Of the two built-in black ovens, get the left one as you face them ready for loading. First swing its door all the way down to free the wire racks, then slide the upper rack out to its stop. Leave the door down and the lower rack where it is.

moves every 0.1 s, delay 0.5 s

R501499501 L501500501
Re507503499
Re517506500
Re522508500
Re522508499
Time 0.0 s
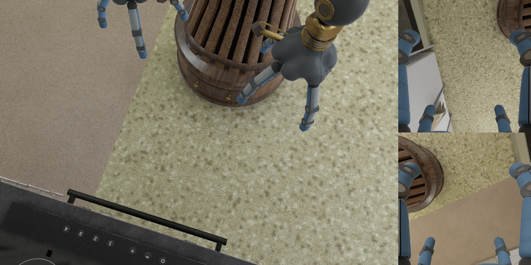C574 R460691381507599490400507493196t500390679i609500679m500609679r391500679e436639488 L549682329491599493463503593196t500610679i610500679m500390679r390500679e500604422

Re522507499
Re521506498 L501499500
Re520505498
Re519505497
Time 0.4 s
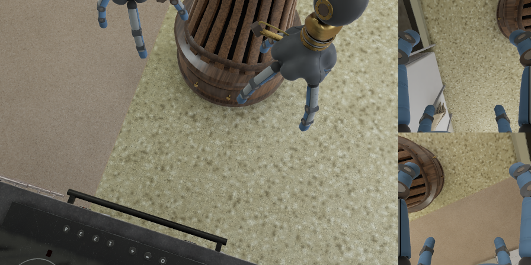C574 R460691381508599490400507493196t500390679i609500679m500609679r391500679e439640489 L549682329491599493463503593196t500610679i610500679m500390679r390500679e500604422

Re517504497
hold
hold
hold
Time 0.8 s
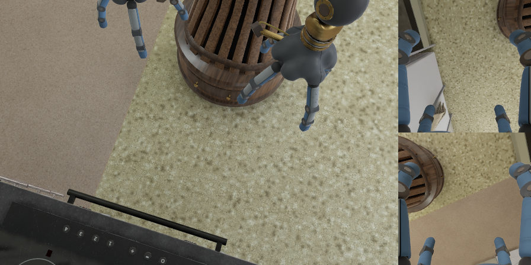C574 R460691381508599490401507493196t500390679i609500679m500609679r391500679e450643489 L549682329491599493463503593196t500610679i610500679m500390679r390500679e500604422

R500499496498499501500t500505500i495500500m500495500r505500500 L503500499
R499499490495497502500t500510500i490500500m500490500r510500500 L506500498
R497499482493496502500t500511500i489500500m500489500r511500500 L509499497
R494498475491495502500t500509500i489500500m500489500r511500500 L512499495
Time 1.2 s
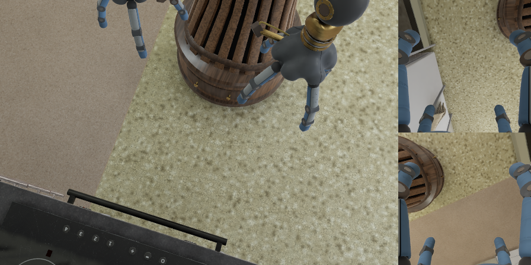C574 R460691381507599490400507493196t500390679i609500679m500609679r391500679e454644489 L549682329491599493463503593196t500610679i610500679m500390679r390500679e500604422

R492498467490494503500t500506500i489500500m500489500r511500500 L516500493
R490498460490494503500t500505500i489500500m500489500r511500500 L519500492
R489497455489494503500t500506500i489500500m500489500r511500500e525505473 L522500490
R488497452489495503500t500507500i489500500m500489500r511500500e532504468 L526500488
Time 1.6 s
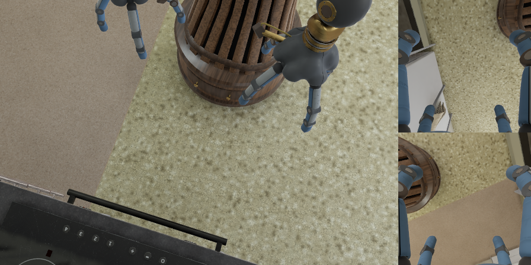C574 R458691376506599484401504489181t500400679i600500679m500600679r400500679e454644488 L551682328491599493463503593196t500610679i610500679m500390679r390500679e501604420

R488497451489495503500t500508500i489500500m500489500r511500500 L529499487
R488496450489494504500t500508500i489500500m500489500r511500500 L531499486
R487496450489494504500t500509500i489500500m500489500r511500500 L532500486
R487497451489495504500t500509500i489500500m500489500r511500500 L532500485
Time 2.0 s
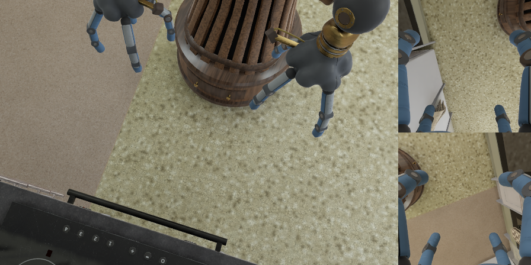C574 R455690361505596472402500480162t500407679i588500679m500588679r412500679e460646483 L557682325491599493463503593196t500610679i610500679m500390679r390500679e503606416

R487497451489495504500t500509500i488500500m500488500r512500500 L532500486
R487497451489495504500t500509500i488500500m500488500r512500500 L531499486e518504473
R486497451489495504500t500509500i488500500m500488500r512500500 L531499486e518503473
R486496451488495503500t500511500i487500500m500487500r513500500 L530499486
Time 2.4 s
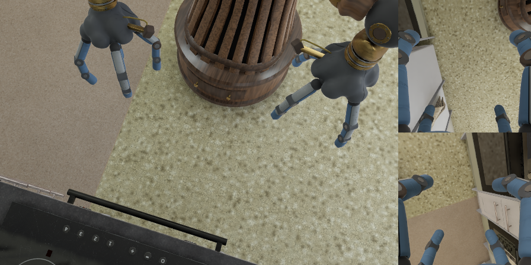C574 R449689338505591458405492471139t500417679i575500679m500575679r425500679e479646466 L570682319491599494463503593196t500610679i610500679m500390679r390500679e510610406

R486496451488495503500t500512500i487500500m500487500r513500500 L528499487
R486497451489495503500t500512500i487500500m500487500r513500500e496481459 L526499489
R487497454489495503500t500513500i487500500m500487500r513500500e492481461 L522499491
R488497458489494503500t500513500i493500500m500493500r507500500e487482467 L518499492
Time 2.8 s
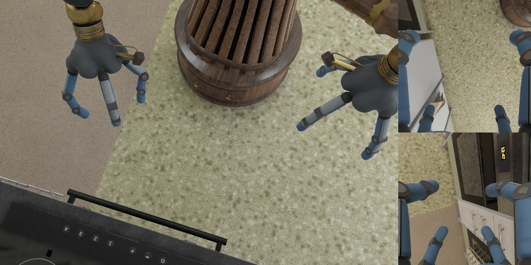C574 R444688315506584445408483465114t500428679i561500679m500561679r439500679e491641446 L584682312491599494463502593196t500610679i610500679m500390679r390500679e518614394

R489497466489494503500t500513499i494500499m500494499r506500499e485485474 L515499494
R490497473489495503500t500513499i496500499m500496499r504500499 L512498496
R493498482491496503500t500503499i493500498m500493498r507500498 L508498498
R496498489494497502500t500508497i482500494m500482494r518500494 L504498498
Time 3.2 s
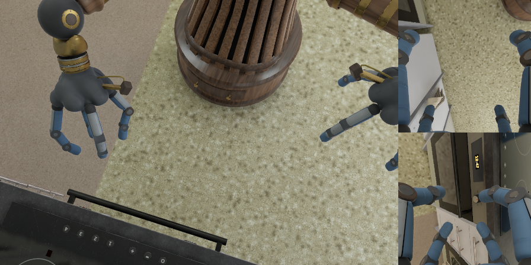C574 R438687292509574433412474460084t500443679i546500679m500546679r454500679e492633427 L597682306491599494463502593196t500610679i610500679m500390679r390500679e527615384

R498499496t500503500i499500500m500499500r501500500 L502499500
Rt500506499i495500498m500495498r505500498
R500499501499500500500t500512496i487500494m500487494r513500494 L500499501
Rt500498501i505500502m500505502r495500502
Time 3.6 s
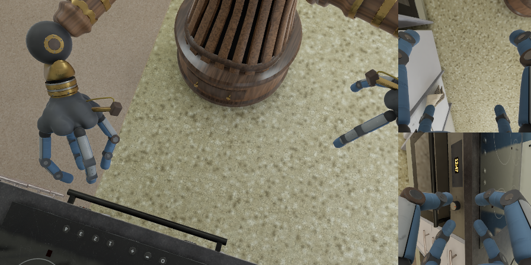C574 R434686276512563423418463457058t500460678i538500678m500538678r463500678e485626415 L604682303491599494463502593196t500610679i610500679m500390679r390500679e533616378

Rt500496503i510500504m500510504r490500504
hold
Ri506500502m500506502r494500502
R499498502 L499498502
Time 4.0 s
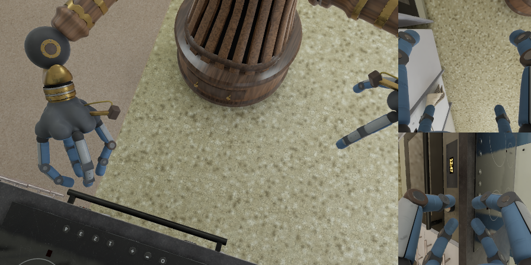C574 R433686274513561422419461457041t500467676i527500675m500527675r473500675e484626414 L604682303491599493463503593196t500610679i610500679m500390679r390500679e533616377

R499498503
hold
hold
hold
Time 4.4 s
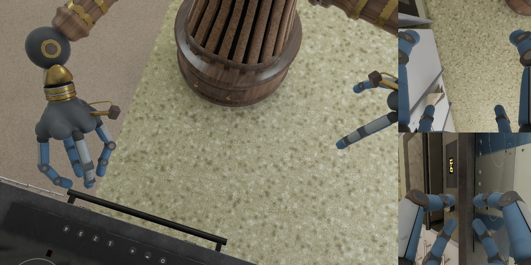C574 R433686274513561422419461457054t500463679i536500679m500536679r464500679e484626414 L604682303491599493463503593196t500610679i610500679m500390679r390500679e533616377

R500498501
L500500502
Re499501497 L500502502e499502498
L499504501e499504498
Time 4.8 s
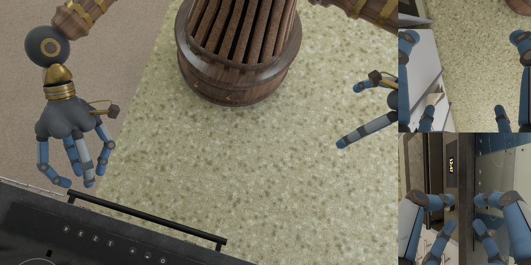C574 R433686274513561422419461457054t500463679i537500679m500537679r463500679e484626414 L604682303491599493463503593196t500610679i610500679m500390679r390500679e533616377

L499505501e500506498
Re500505497 L500506501e500507499
Re500507497 L500508501e501508499
Re501508497 L500509501e500510499
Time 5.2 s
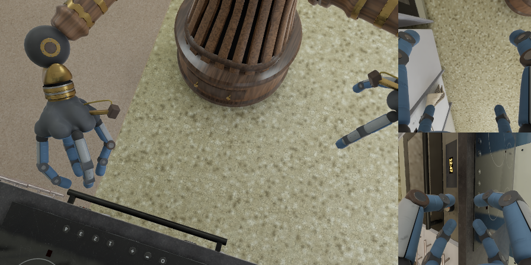C574 R433685274513561421419461457054t500463679i537500679m500537679r463500679e484626414 L604682303491599493463503593196t500610679i610500679m500390679r390500679e533616378

Re501510497 L500511501e500511499
R500498501e501511497 L500512501e500513499
Re501512496 L500513502e500514499
Re501512496 L500514502e500515499
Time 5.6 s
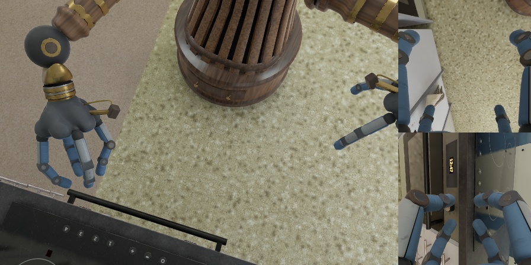C574 R433685274513561421418461457054t500463679i537500679m500537679r463500679e485630414 L604686303491599493463503593196t500610679i610500679m500390679r390500679e533620377

Re501513496 L499515501e501516499
Re501514495 L499517501e501518499
Re501515495 L500518501e500519499
Re501516495 L500518501e500519498
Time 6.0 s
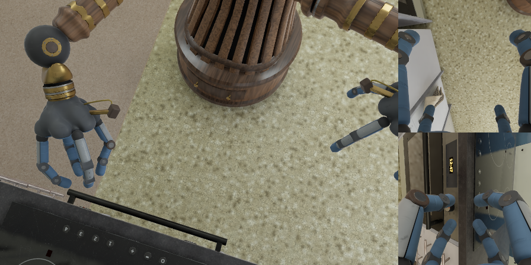C574 R433685274513561422418461457054t500463679i537500679m500537679r463500679e486636414 L604692303491599493463503593196t500610679i610500679m500390679r390500679e533626377

Re502516494 L500518501e500519499
Re502515494 L500519501e501520499
Re501515494 L500520501e501520499
Re500515494 L499521501e501520500
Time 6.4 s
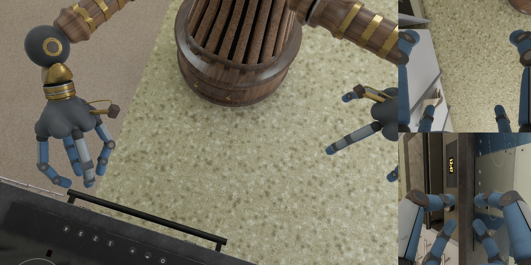C574 R433685274513561422418461457054t500463679i537500679m500537679r463500679e487641414 L604699303491599494463503593196t500610679i610500679m500390679r390500679e533631377

Re500515494 L499521501e501520500
Re501514493 L500521501e501520500
Re501514493 L500520501e501520499
Re500514493 L500519501e500519499
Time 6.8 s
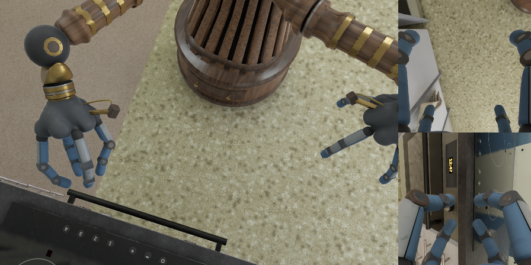C574 R433685274513561421418461457054t500463679i537500679m500537679r463500679e488649412 L604708303491599493463503593196t500610679i610500679m500390679r390500679e533640377

Re500514493 L500519501e500519499
Re500514493 L500519501e500520499
Re500514492 L500519501e500520499
Re500513492 L500519501e500520499
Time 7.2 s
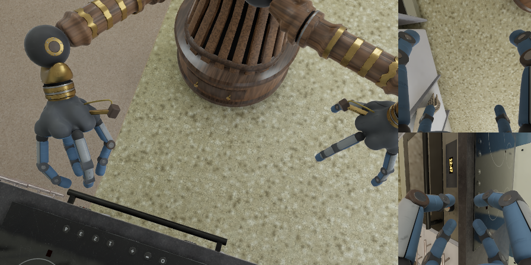C574 R433685274513561422418461457054t500463679i537500679m500537679r463500679e489659410 L604719303491599494463503593196t500610679i610500679m500390679r390500679e533652378

Re500513492 L499518501e500520499
Re500513492 L499518501e500520499
Re500513492 L500518501e501520499
Re500512492 L500518501e501519499
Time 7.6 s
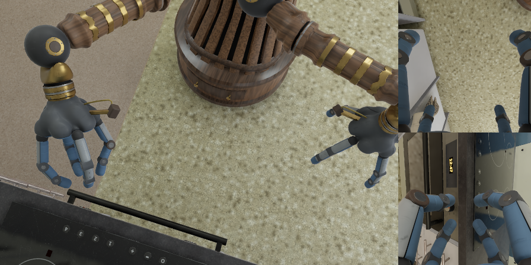C574 R433685274513561422418461457054t500463679i537500679m500537679r463500679e490666408 L604729303491599493463503593196t500610679i610500679m500390679r390500679e533661378

Re500512492 L500517501e500519499
Re500512492 L500516501e500519498
Re500512491 L500515501e500518498
R500499501e499510492 L499514501e500517498
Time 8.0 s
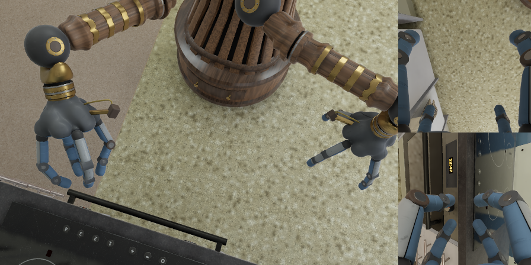C574 R433685274513561422419461457054t500463679i537500679m500537679r463500679e491672405 L604737303491599493463503593196t500610679i610500679m500390679r390500679e533670378

Re499509493 L499513501e500514499
Re499507494 L500511501e500512499
Re499506495 L500510501e501511499
Re499505495 L500509501e501509499
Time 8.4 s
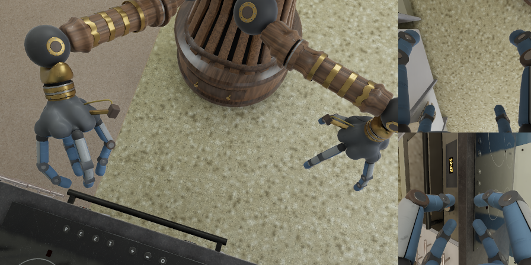C574 R433685274513561421418461457054t500463679i537500679m500537679r463500679e491678402 L604745303491599493463503593196t500610679i610500679m500390679r390500679e533679377

Re499504496 L500508501e501508499
L499506501e501507500
L499504501e500505500
R499500501 L500502501e500503499
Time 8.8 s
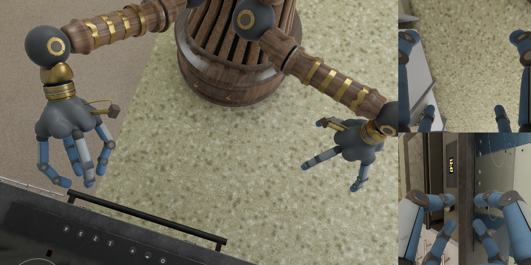C574 R433685274513561422419461457054t500463679i537500679m500537679r463500679e491681400 L604750303491599493463503593196t500610679i610500679m500390679r390500679e532683377

L500501501
R500500501
hold
hold
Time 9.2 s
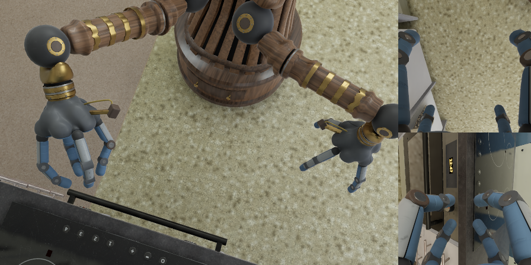C574 R433685274513561422419461457054t500463679i537500679m500537679r463500679e491683399 L604754303491599493463503593196t500610679i610500679m500390679r390500679e533687377

hold
R500502501 L500502501
R500507501e499507499 L500507501e501508499
R499513502e499514499 L500513501e500515499
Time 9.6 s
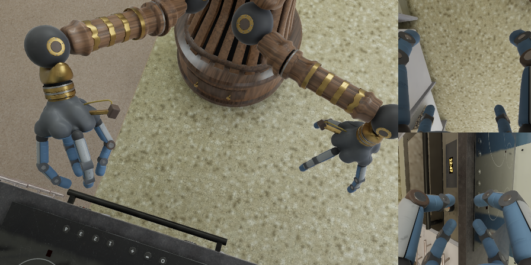C574 R433685274513561422419461457054t500463679i537500679m500537679r463500679e491684398 L604754303491599493463503593196t500610679i610500679m500390679r390500679e533688377

R499518501e499519499 L500518500e500519499
R500521501e499520500 L499521500e501520500
R500525501e499522502 L499524501e501521501
R500522501e499521501 L500522501e501520500
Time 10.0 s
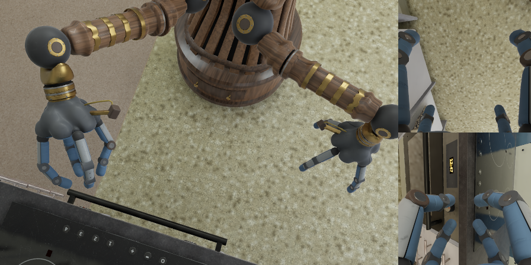C574 R433687274513561422419461457054t500463679i537500679m500537679r463500679e491685399 L604756303491599493463503593196t500610679i610500679m500390679r390500679e533689377

R499519502e499519499 L500519501e501520499
R499518502e499519499 L500518501e500520499
R500519501e499520499 L500519501e500520499
R500520501e499520499 L500519500e501520499
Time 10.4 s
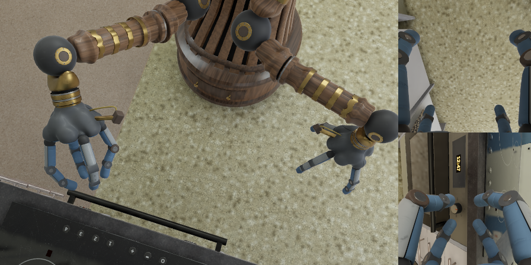C574 R433697274513561421419461457054t500463679i537500679m500537679r463500679e491695399 L604766303491599494463503593196t500610679i610500679m500390679r390500679e533698378

R500520501e499519499 L500519500e501520499
R500518501e499519499 L500518501e500520499
R500519501e499520499 L500519501e500520500
R499519501e499519499 L499519501e500520500
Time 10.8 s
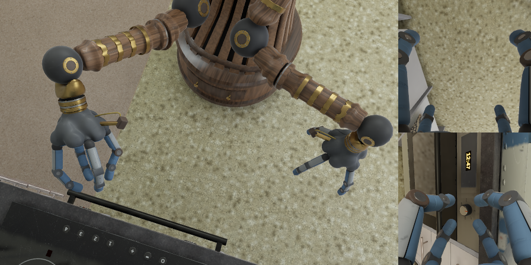C574 R433705274513561421419461457054t500463679i537500679m500537679r463500679e491702399 L604774303491599493463503593196t500610679i610500679m500390679r390500679e533705378

R499520501e499519499 L499519501e501520500
R499519501e499519499 L500518501e501520499
R500519501e499520499 L500518500e501520499
R500518501e499520499 L500519500e500520499
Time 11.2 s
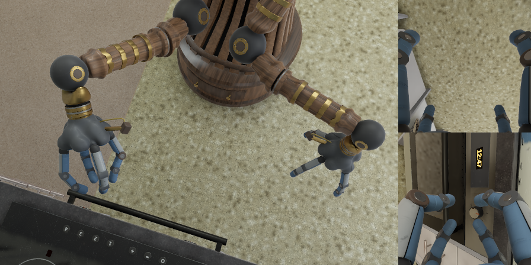C574 R433715274513561421418461457054t500463679i537500679m500537679r463500679e491713399 L604784303491599493463503593196t500610679i610500679m500390679r390500679e533717378

R500517501e499519498 L500517501e500520499
R500512501e499516497 L500512501e499518498
R500506501e499509497 L500506501e500510498
hold
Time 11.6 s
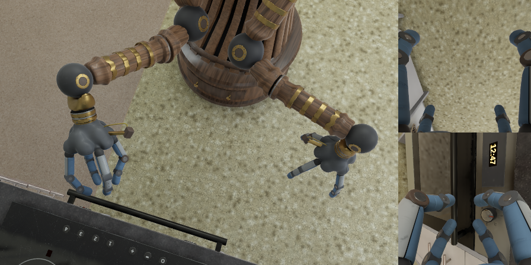C574 R433723274513561421419461457054t500463679i537500679m500537679r463500679e491720399 L604792303491599493463503593196t500610679i610500679m500390679r390500679e533724378

hold
hold
hold
hold
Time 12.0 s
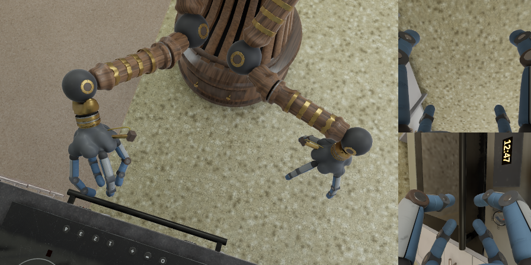C574 R433731274513561422418461457054t500463679i537500679m500537679r463500679e491729398 L604799303491599493463503593196t500610679i610500679m500390679r390500679e532733377

R500507495
R501515489 L499499500
R502518483
R503517479t500504499i497500500m500497500r503500500
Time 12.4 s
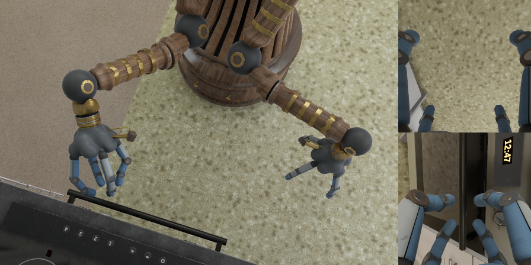C574 R433730274513561422419461457054t500463679i537500679m500537679r463500679e491729398 L604799303491599493463503593196t500610679i610500679m500390679r390500679e533733377

R504515480t500510499i492500500m500492500r508500500
R504512483t500513500i488500500m500488500r512500500
R502509488t500512500i488500500m500488500r512500500
R501506492t500512500i487500500m500487500r513500500
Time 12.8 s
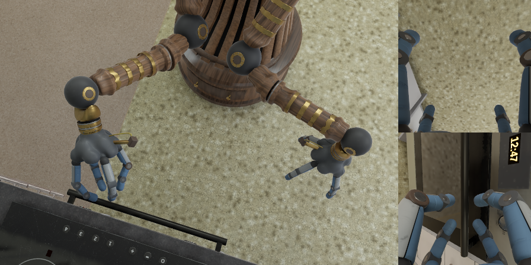C574 R434736269513561422419462457054t500463679i537500679m500537679r463500679e490728398 L604799303491599493463503593196t500610679i610500679m500390679r390500679e533733377

R500504495t500504498i493500497m500493497r507500497
R500503496t500508494i486500491m500486491r514500491
hold
Rt500508496i489500494m500491495r509500495
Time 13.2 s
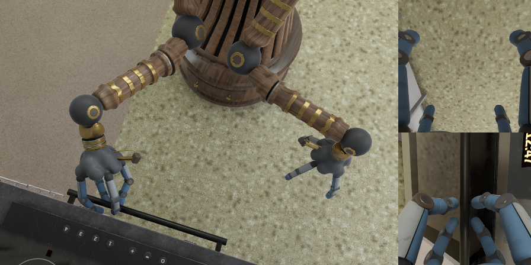C574 R435742262513561422419462457035t500474679i528500679m500528679r472500679e489727396 L604799303491599493463503593196t500610679i610500679m500390679r390500679e532733377

Rt500507497i490499495m500494497r506500497 L500499501
Rt500508496i487499493m499492496r508501496
R499499502t500511494i482499490m499488493r512501493
R500499506t500513492i480499487m499486491r514501491
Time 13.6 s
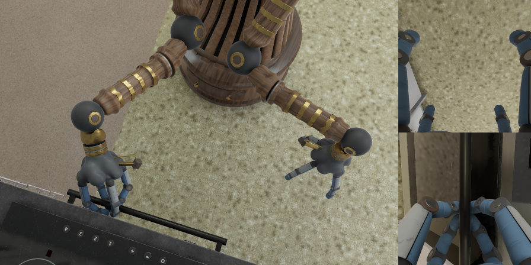C574 R436744259513561422419461457012t500483676i517500675m500514674r486500674e488726395 L604799303491599493463503593196t500610679i610500679m500390679r390500679e532733377

R501500511t500515491i477498485m499483489r516501489
R504501520i475497483m499481487r517500488
R506503530t500515491r517500488
R509507540499500500500i474496483m499480486r517499488e513525527 L500498501
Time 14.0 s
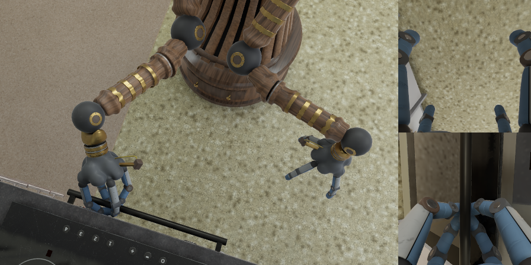C574 R436744259513561422419461457005t500485675i515501674m501510672r491499672e489726395 L604799303491599493463503593196t500610679i610500679m500390679r390500679e533733377

R511510547498500500500m499480486
R512515551498500500500i475496484m498480487
R512518550497500501500t500514491i476496485m498481488r516499489
R512522549497499501500t500513491i478497486m498483489r515500490
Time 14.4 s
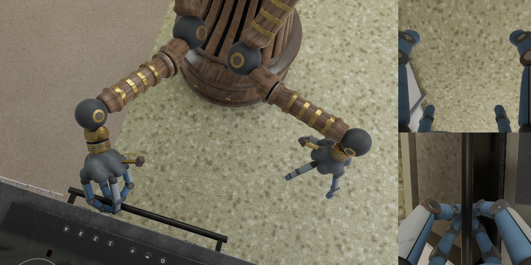C574 R437745262512560421418461457003t500488674i515504675m501511672r492501671e490728397 L604800303491599494463503593196t500610679i610500679m500390679r390500679e533733377

R512524548496499501500t500511493i481497489m498486492r512500493e496534560
R510524543496500501500t500508495i486497492m498491495r507501496 L500499501
R508523536496499501500t500505497i490497495m499495497r504501498
R507521532495499501500t500502499i495498498m499499500r499501501
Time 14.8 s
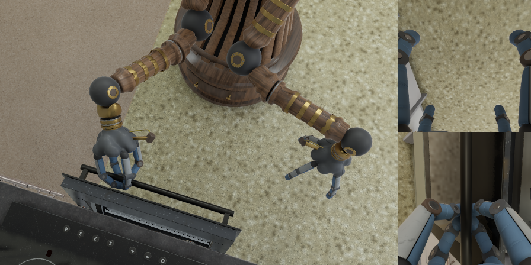C574 R443751283511557419419458460003t500487675i514503675m502510672r492500671e496745419 L604799303491599493463503593196t500610679i610500679m500390679r390500679e533733377

R506521528495499501500t500501500i497498499m499501501r498501502
R505520525495499501500t500499500i498498500m499502502r496501503
R505519523495500501500i500498501m499503502r496501503
R505521523494500501500t500500501i500499501m499503502r496501503e456502551
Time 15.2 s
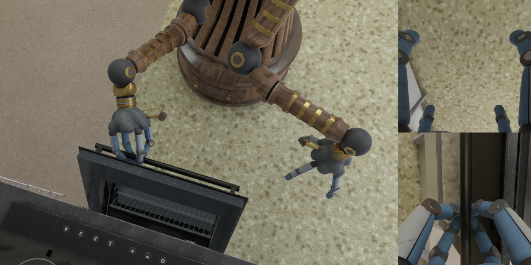C574 R448760299510553416419455462004t500487676i514502675m501510673r491499672e493756439 L604799303491599493463503593196t500610679i610500679m500390679r390500679e533733377

R506525524493499502500t500500501i501499501m500504502r496500502e461498549
R507529525492499502500e468496546
R508535526491499502500t500499500i501499500m500503501r497500501e470493544
R509540528490499503500t500497500i503499500m500504501r496500501 L499499500
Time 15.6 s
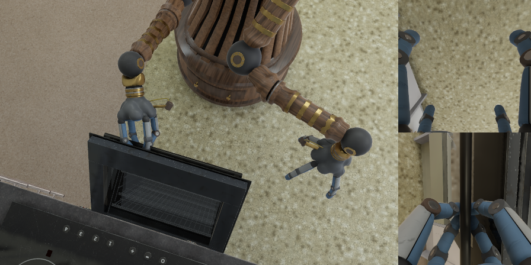C574 R451770311509546412420450466010t500484677i516501677m500513676r487500675e474764470 L604799303491599493463503593196t500610679i610500679m500390679r390500679e533733377

R509543526489499503500t500495501i504499501m500505502r495500502
R507543523489499503500m500504501r496500501
R505540519489500503500
R505537516490500503500
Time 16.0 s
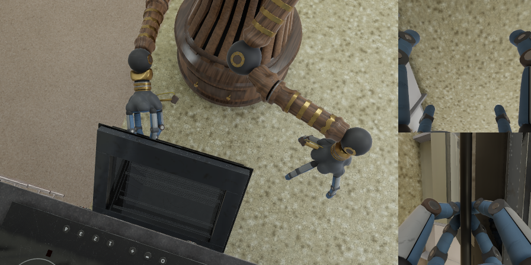C574 R453781320508537407422444471013t500484678i517501678m500516677r484500677e462763485 L604799303491599493463503593196t500610679i610500679m500390679r390500679e533733377

R504534514492500503500m500502501
R503531511493499503500t500498500i502500500m501504501r498500500 L501500501
R503529510495499502500t500492500i508500500m501511501r492500500
R504528510496500501500t500487500i515499499m501519500r487500500
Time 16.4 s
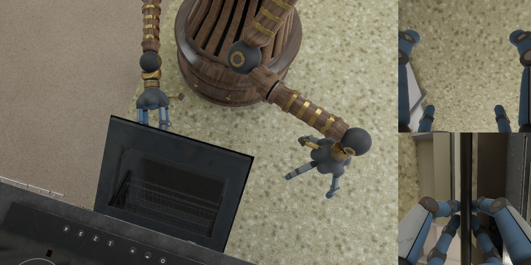C574 R456801331507520402425436482022t500479679i521500679m500520678r479500679e448759500 L604799303491599493463503593196t500610679i610500679m500390679r390500679e533733377

R504526512497500501500t500484500i522499499m501526500r483500501 L500499500
R505525515t500488500i522497498m502525499r487500500
R506524517t500493500i516496498m502519499r492500500
R506524517i506498500m502511499
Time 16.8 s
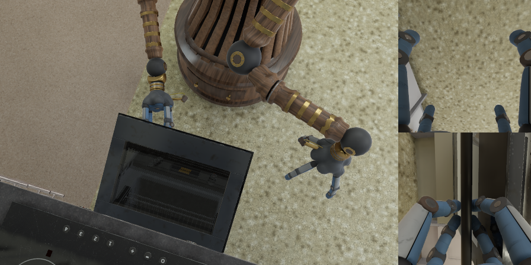C574 R458814336507509401427432489024t500478679i523501679m499521679r478500679e442758497 L604799303491599493463503593196t500610679i610500679m500390679r390500679e533733377

R504522515502500500500i496500501m501505500
R504521512503500500500i492501502m501500501
R504519510504500500500m501497501
R504518510504500499500m501495501
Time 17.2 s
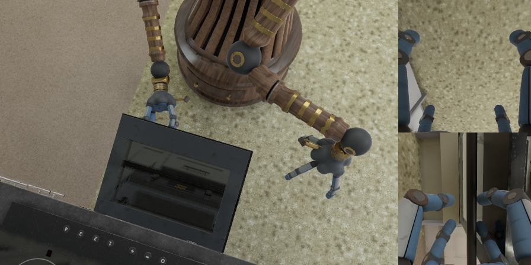C574 R460828342507505400428431491069t500460679i547500677m500548678r461500679e443758493 L604799303491599493463503593196t500610679i610500679m500390679r390500679e533733377

R503516509505500499500m501494501
R502515508506500499500m500493501
R502511508506500498500m499494500
R502509508505500498500m499495500
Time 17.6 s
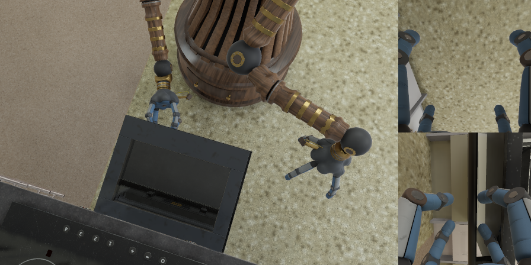C574 R461837348506508401428432490073t500459679i544500679m501552678r459500679e445759492 L604799303491599493463503593196t500610679i610500679m500390679r390500679e533733377

R502505505503500499500
hold
hold
hold
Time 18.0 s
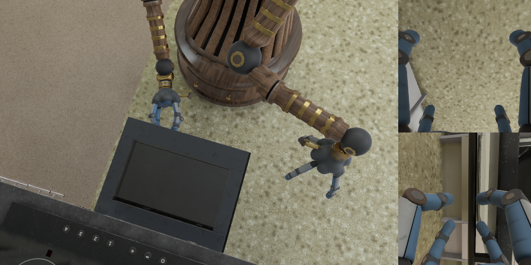C574 R462844352507516401426434485066t500459679i541500679m501545679r459500679e446759493 L604799303491599493463503593196t500610679i610500679m500390679r390500679e533733377

hold
R500500500
R500500499
hold
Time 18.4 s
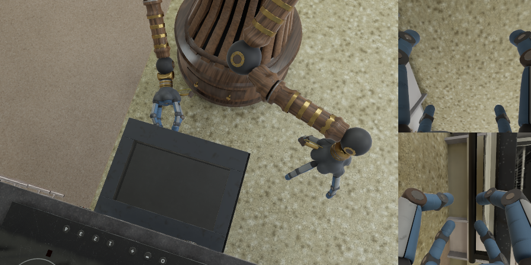C574 R463846353507519402425436482062t500459679i541500679m500541679r459500679e446759495 L604799303491599493463503593196t500610679i610500679m500390679r390500679e533733377

hold
hold
R502498506
R504495512
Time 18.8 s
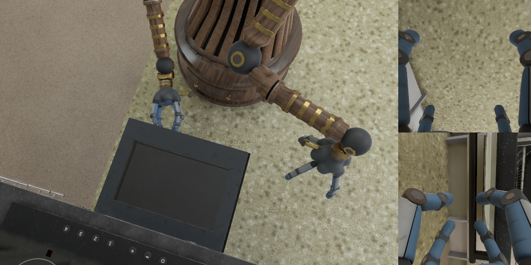C574 R463846353507519402425436482062t500459679i541500679m500541679r459500679e446759494 L604799303491599493463503593196t500610679i610500679m500390679r390500679e533733377

R504487513
R504478512
R503466509501500500500
R502458504502501500500
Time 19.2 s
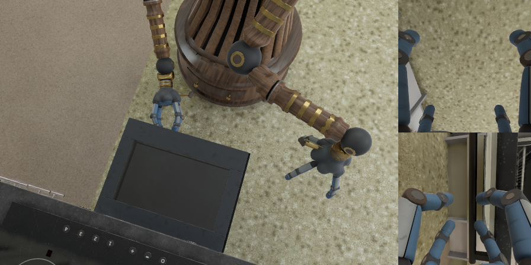C574 R463846353507519402425436482062t500459679i541500679m500541679r459500679e446759494 L604799303491599493463503593196t500610679i610500679m500390679r390500679e533733377

R500459499502502500500e507494526
R499466496502502500500e512497519
R500469495502501500500
R499470493502501501500
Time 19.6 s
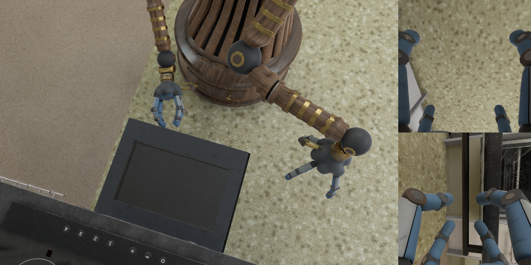C574 R465839359507520402425436482062t500459679i541500679m500541679r459500679e445757503 L604799303491599493463503593196t500610679i610500679m500390679r390500679e533733377

R498473490501502500500
R497475487501502500500
R497475486502501500500
R496473482503502500500e533507490
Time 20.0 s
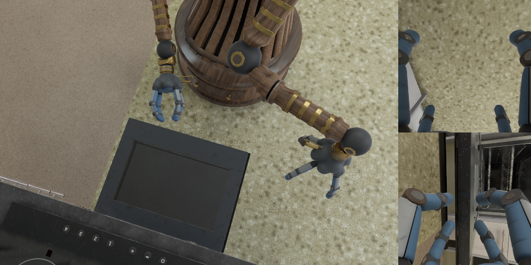C574 R465821358504525403425437481062t500459679i541500679m500541679r459500679e452755517 L604799303491599493463503593196t500610679i610500679m500390679r390500679e533733377

R494472475503503500500
R491471470503503500500e522510473
R489472464504503500500e516511465
R489472458504503500500t500501500i499500500m500499500r501500500
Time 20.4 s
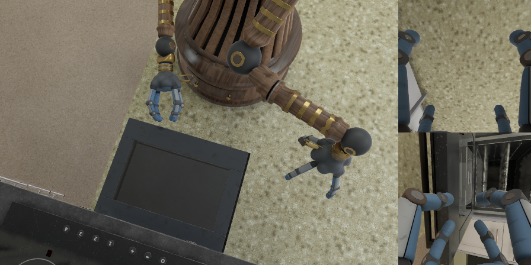C574 R463809352501528404425437481062t500459679i541500679m500541679r459500679e467757519 L604799303491599493463503593196t500610679i610500679m500390679r390500679e533733377

R487473454504504500500
R486477452505504501500
R486480451505503501500i499500500
R486481451505503500500
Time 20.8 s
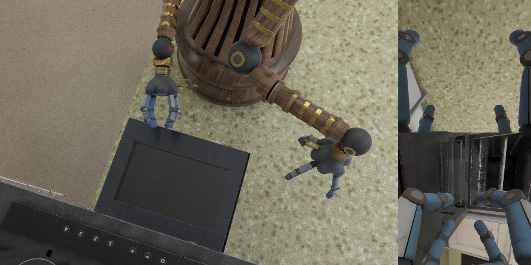C574 R460797339497533406424438481062t500459679i541500679m500541679r459500679e478761508 L604799303491599493463503593196t500610679i610500679m500390679r390500679e533733377

R486483451505504500500
R487485451505504500500
R486487450504504500500
R486489449504503500500
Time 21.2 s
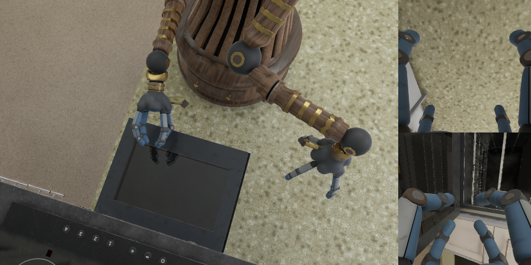C574 R453787317492539408423439481060t500460679i540500679m500540679r460500679e478765484 L604799303491599493463503593196t500610679i610500679m500390679r390500679e533733377

R486490449505503500500
R486491450505504500500
R487492450505504500500
R487494449505503500500
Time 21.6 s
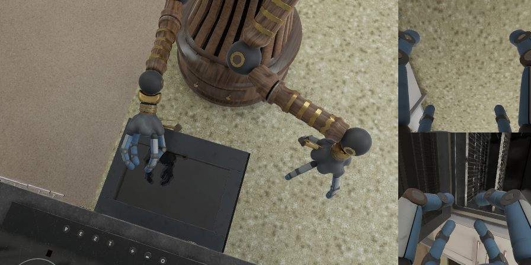C574 R447781295486546412422440481060t500460679i540500679m500540679r460500679e474763459 L604799303491599493463503593196t500610679i610500679m500390679r390500679e533733377

R486495449505503500500
R486497450504503500500
R487498455503502500500
R489499460502501500500t500503500i497500500m500497500r502500500
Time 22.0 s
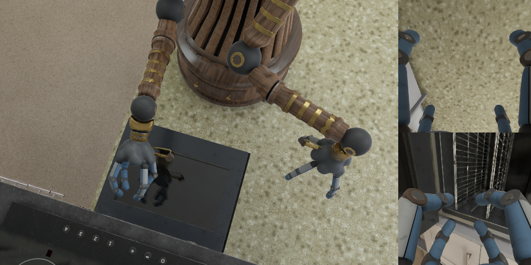C574 R440778271481552417421441481060t500460679i540500679m500540679r460500679e470754432 L604799303491599493463503593196t500610679i610500679m500390679r390500679e533733377

R492500467t500509500i492500500m500492500r508500500
R494500475t500512500i488500500m500488500r512500500
R496501483t500513500i488500500m500488500r512500500
R498501489t500513500i487500500m500488500r512500500
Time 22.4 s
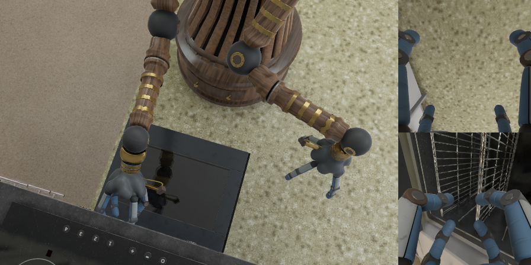C574 R434777249477557421421442481060t500460679i540500679m500540679r460500679e466738408 L604799303491599493463503593196t500610679i610500679m500390679r390500679e533733377

R500501495t500512500i487500500m500487500r512500500
Rt500503498i496499498m499496498r503500498
Rt500507494i490498493m498490493r507500494
R499501499t500511492i484497489m498484489r513500491
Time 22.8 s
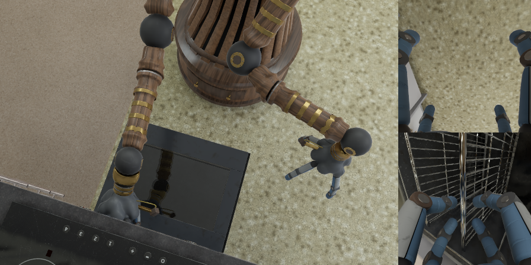C574 R430777237477557421421442481042t500470679i531500679m500531679r469500679e464727396 L604799303491599493463503593196t500610679i610500679m500390679r390500679e533733377

R500501501t500512493i483497490m498483490r514500492
R502500505i486496493m496486493
R503500510i488494494m494489495r511502494
R506500518i490493495
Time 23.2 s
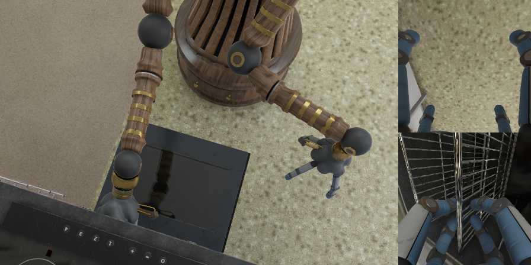C574 R430777235477557421421442481032t500475681i526503681m502526681r476500679e464723393 L604799303491599493463503593196t500610679i610500679m500390679r390500679e533733377

R508500526
R511500535i490492495m492491495r512501493
R513500542i488495494m495488494
R514500545
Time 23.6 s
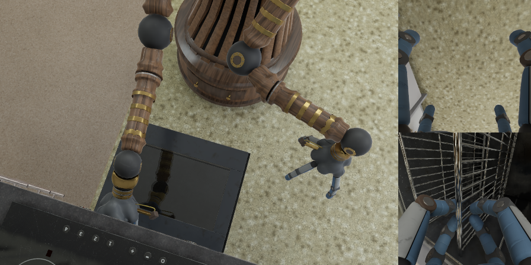C574 R430777236477556421421441481026t500476678i521505676m505521676r479499677e464723393 L604799303491599493463503593196t500610679i610500679m500390679r390500679e533733377

R514500546
R514500547
R514500547
R514500546
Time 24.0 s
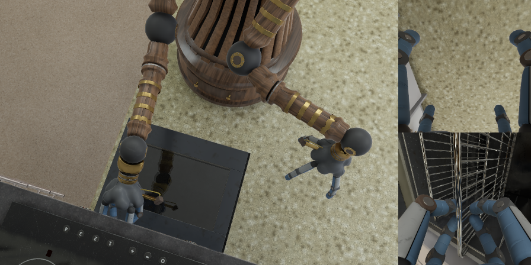C574 R435777251477556420421441481025t500476678i521505676m505521676r479499677e467741410 L604799303491599493463503593196t500610679i610500679m500390679r390500679e533733377

R514500544
R511500535
R508500525
R505500517
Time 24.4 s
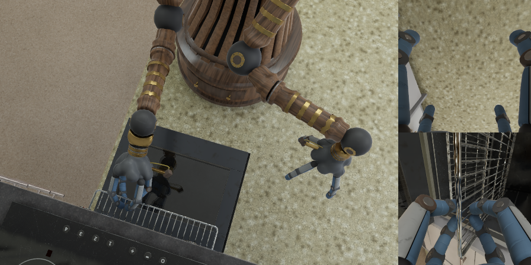C574 R441777272477556420421441481025t500476678i520505676m505520676r479499677e471753430 L604799303491599493463503593196t500610679i610500679m500390679r390500679e533733377

R504500513
R503500509
R502500506
R502500506
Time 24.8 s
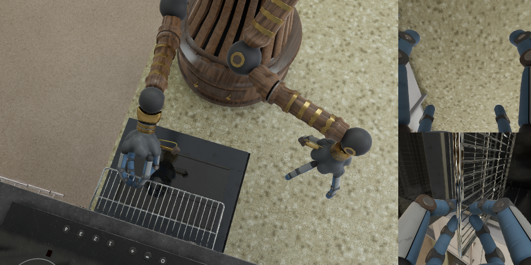C574 R445777288477556420421441482025t500476678i520505676m505520676r479499677e474759445 L604799303491599493463503593196t500610679i610500679m500390679r390500679e533733377

hold
Ri490493495m493490495
hold
Rt500508496i492496496m496492496r509500495
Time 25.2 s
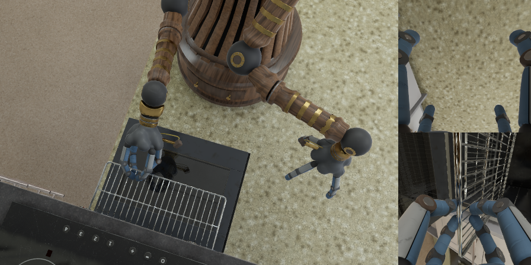C574 R446777291477556420421441482024t500477678i520506676m505520676r479499677e474760448 L604799303491599493463503593196t500610679i610500679m500390679r390500679e533733377

R501500504t500503499i497498499m498497499r503500499
R501499503t500499500i501500500m500501500r499500500
Rt500499500r499500500
R501499504t500498499i502500500m500502500r498500499
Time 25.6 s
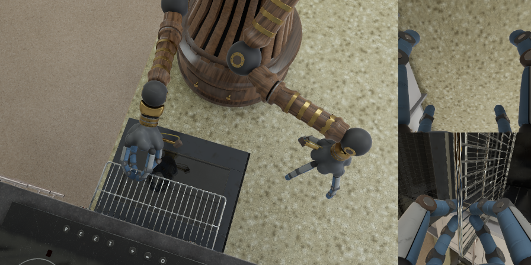C574 R446777291477556420421441482024t500477678i520506676m506520676r479500677e474760448 L604799303491599493463503593196t500610679i610500679m500390679r390500679e533733377

R501498504t500498499i503499500m499503500r498500499
R501498505t500494500i507499501m499507501r494500500
R502498509t500488501i514496502m497514502r486501501
R504498514t500484501i519496502m496519502r479501501
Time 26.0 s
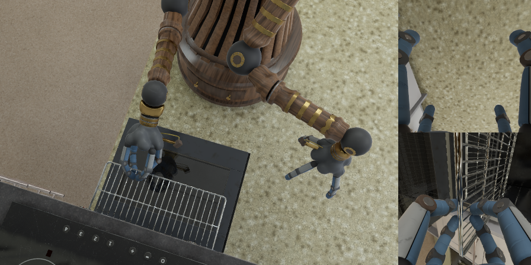C574 R447777291477556421421441481026t500475679i521507676m506521676r477499678e474760448 L604799303491599493463503593196t500610679i610500679m500390679r390500679e533733377

R506496519t500484500i519496502m496519502r482501501
R507493523t500490500m497513501r489500501
R507490524i507498501
R507490523
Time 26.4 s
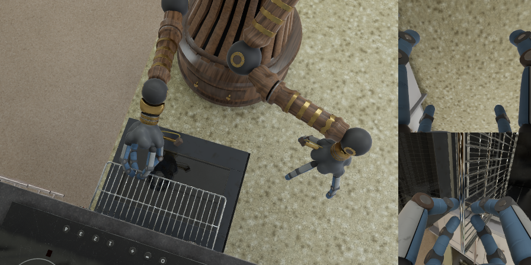C574 R447777293477557421421442481035t500471678i525506676m505526676r473499677e474761449 L604799303491599493463503593196t500610679i610500679m500390679r390500679e533733377

R505491517
R503493510
R502497505
hold
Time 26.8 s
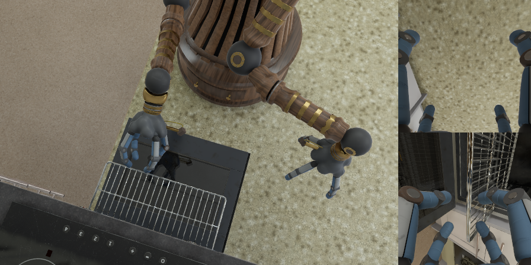C574 R450774304477557421421442481073t500453679i546501679m501546679r454500679e476763459 L604799303491599493463503593196t500610679i610500679m500390679r390500679e533733377

hold
hold
hold
hold
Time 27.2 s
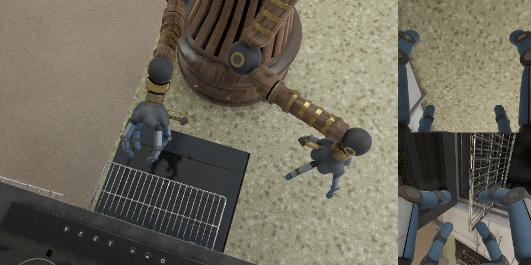C574 R452772309477557421421442481074t500453679i547500679m500547679r453500679e476764463 L604799303491599493463503593196t500610679i610500679m500390679r390500679e533733377

hold
hold
hold
hold
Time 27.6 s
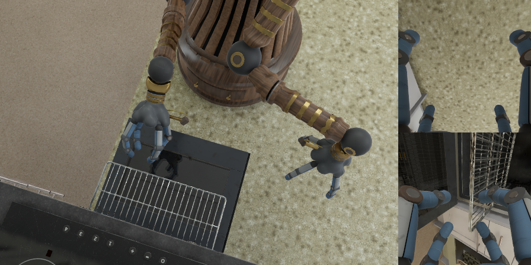C574 R452772309477557421421442481074t500453679i547500679m500547679r453500679e476764463 L604799303491599493463503593196t500610679i610500679m500390679r390500679e533733377

hold
hold
hold
hold
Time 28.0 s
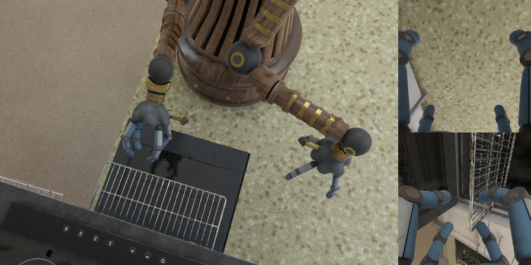C574 R452772309477557421421442481074t500453679i547500679m500547679r453500679e476764463 L604799303491599493463503593196t500610679i610500679m500390679r390500679e533733377

hold
hold
hold
hold
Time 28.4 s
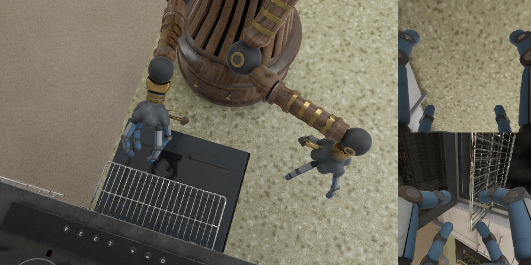C574 R452772309477557421421442481074t500453679i547500679m500547679r453500679e476764463 L604799303491599493463503593196t500610679i610500679m500390679r390500679e533733377

hold
hold
hold
hold
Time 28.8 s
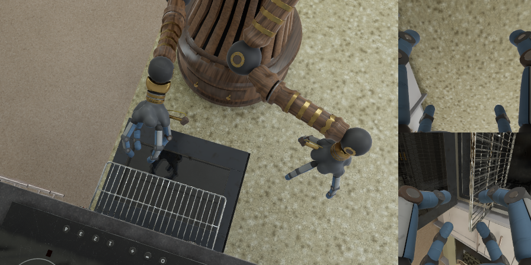C574 R452772309477557421421442481074t500453679i547500679m500547679r453500679e476764463 L604799303491599493463503593196t500610679i610500679m500390679r390500679e533733377

done
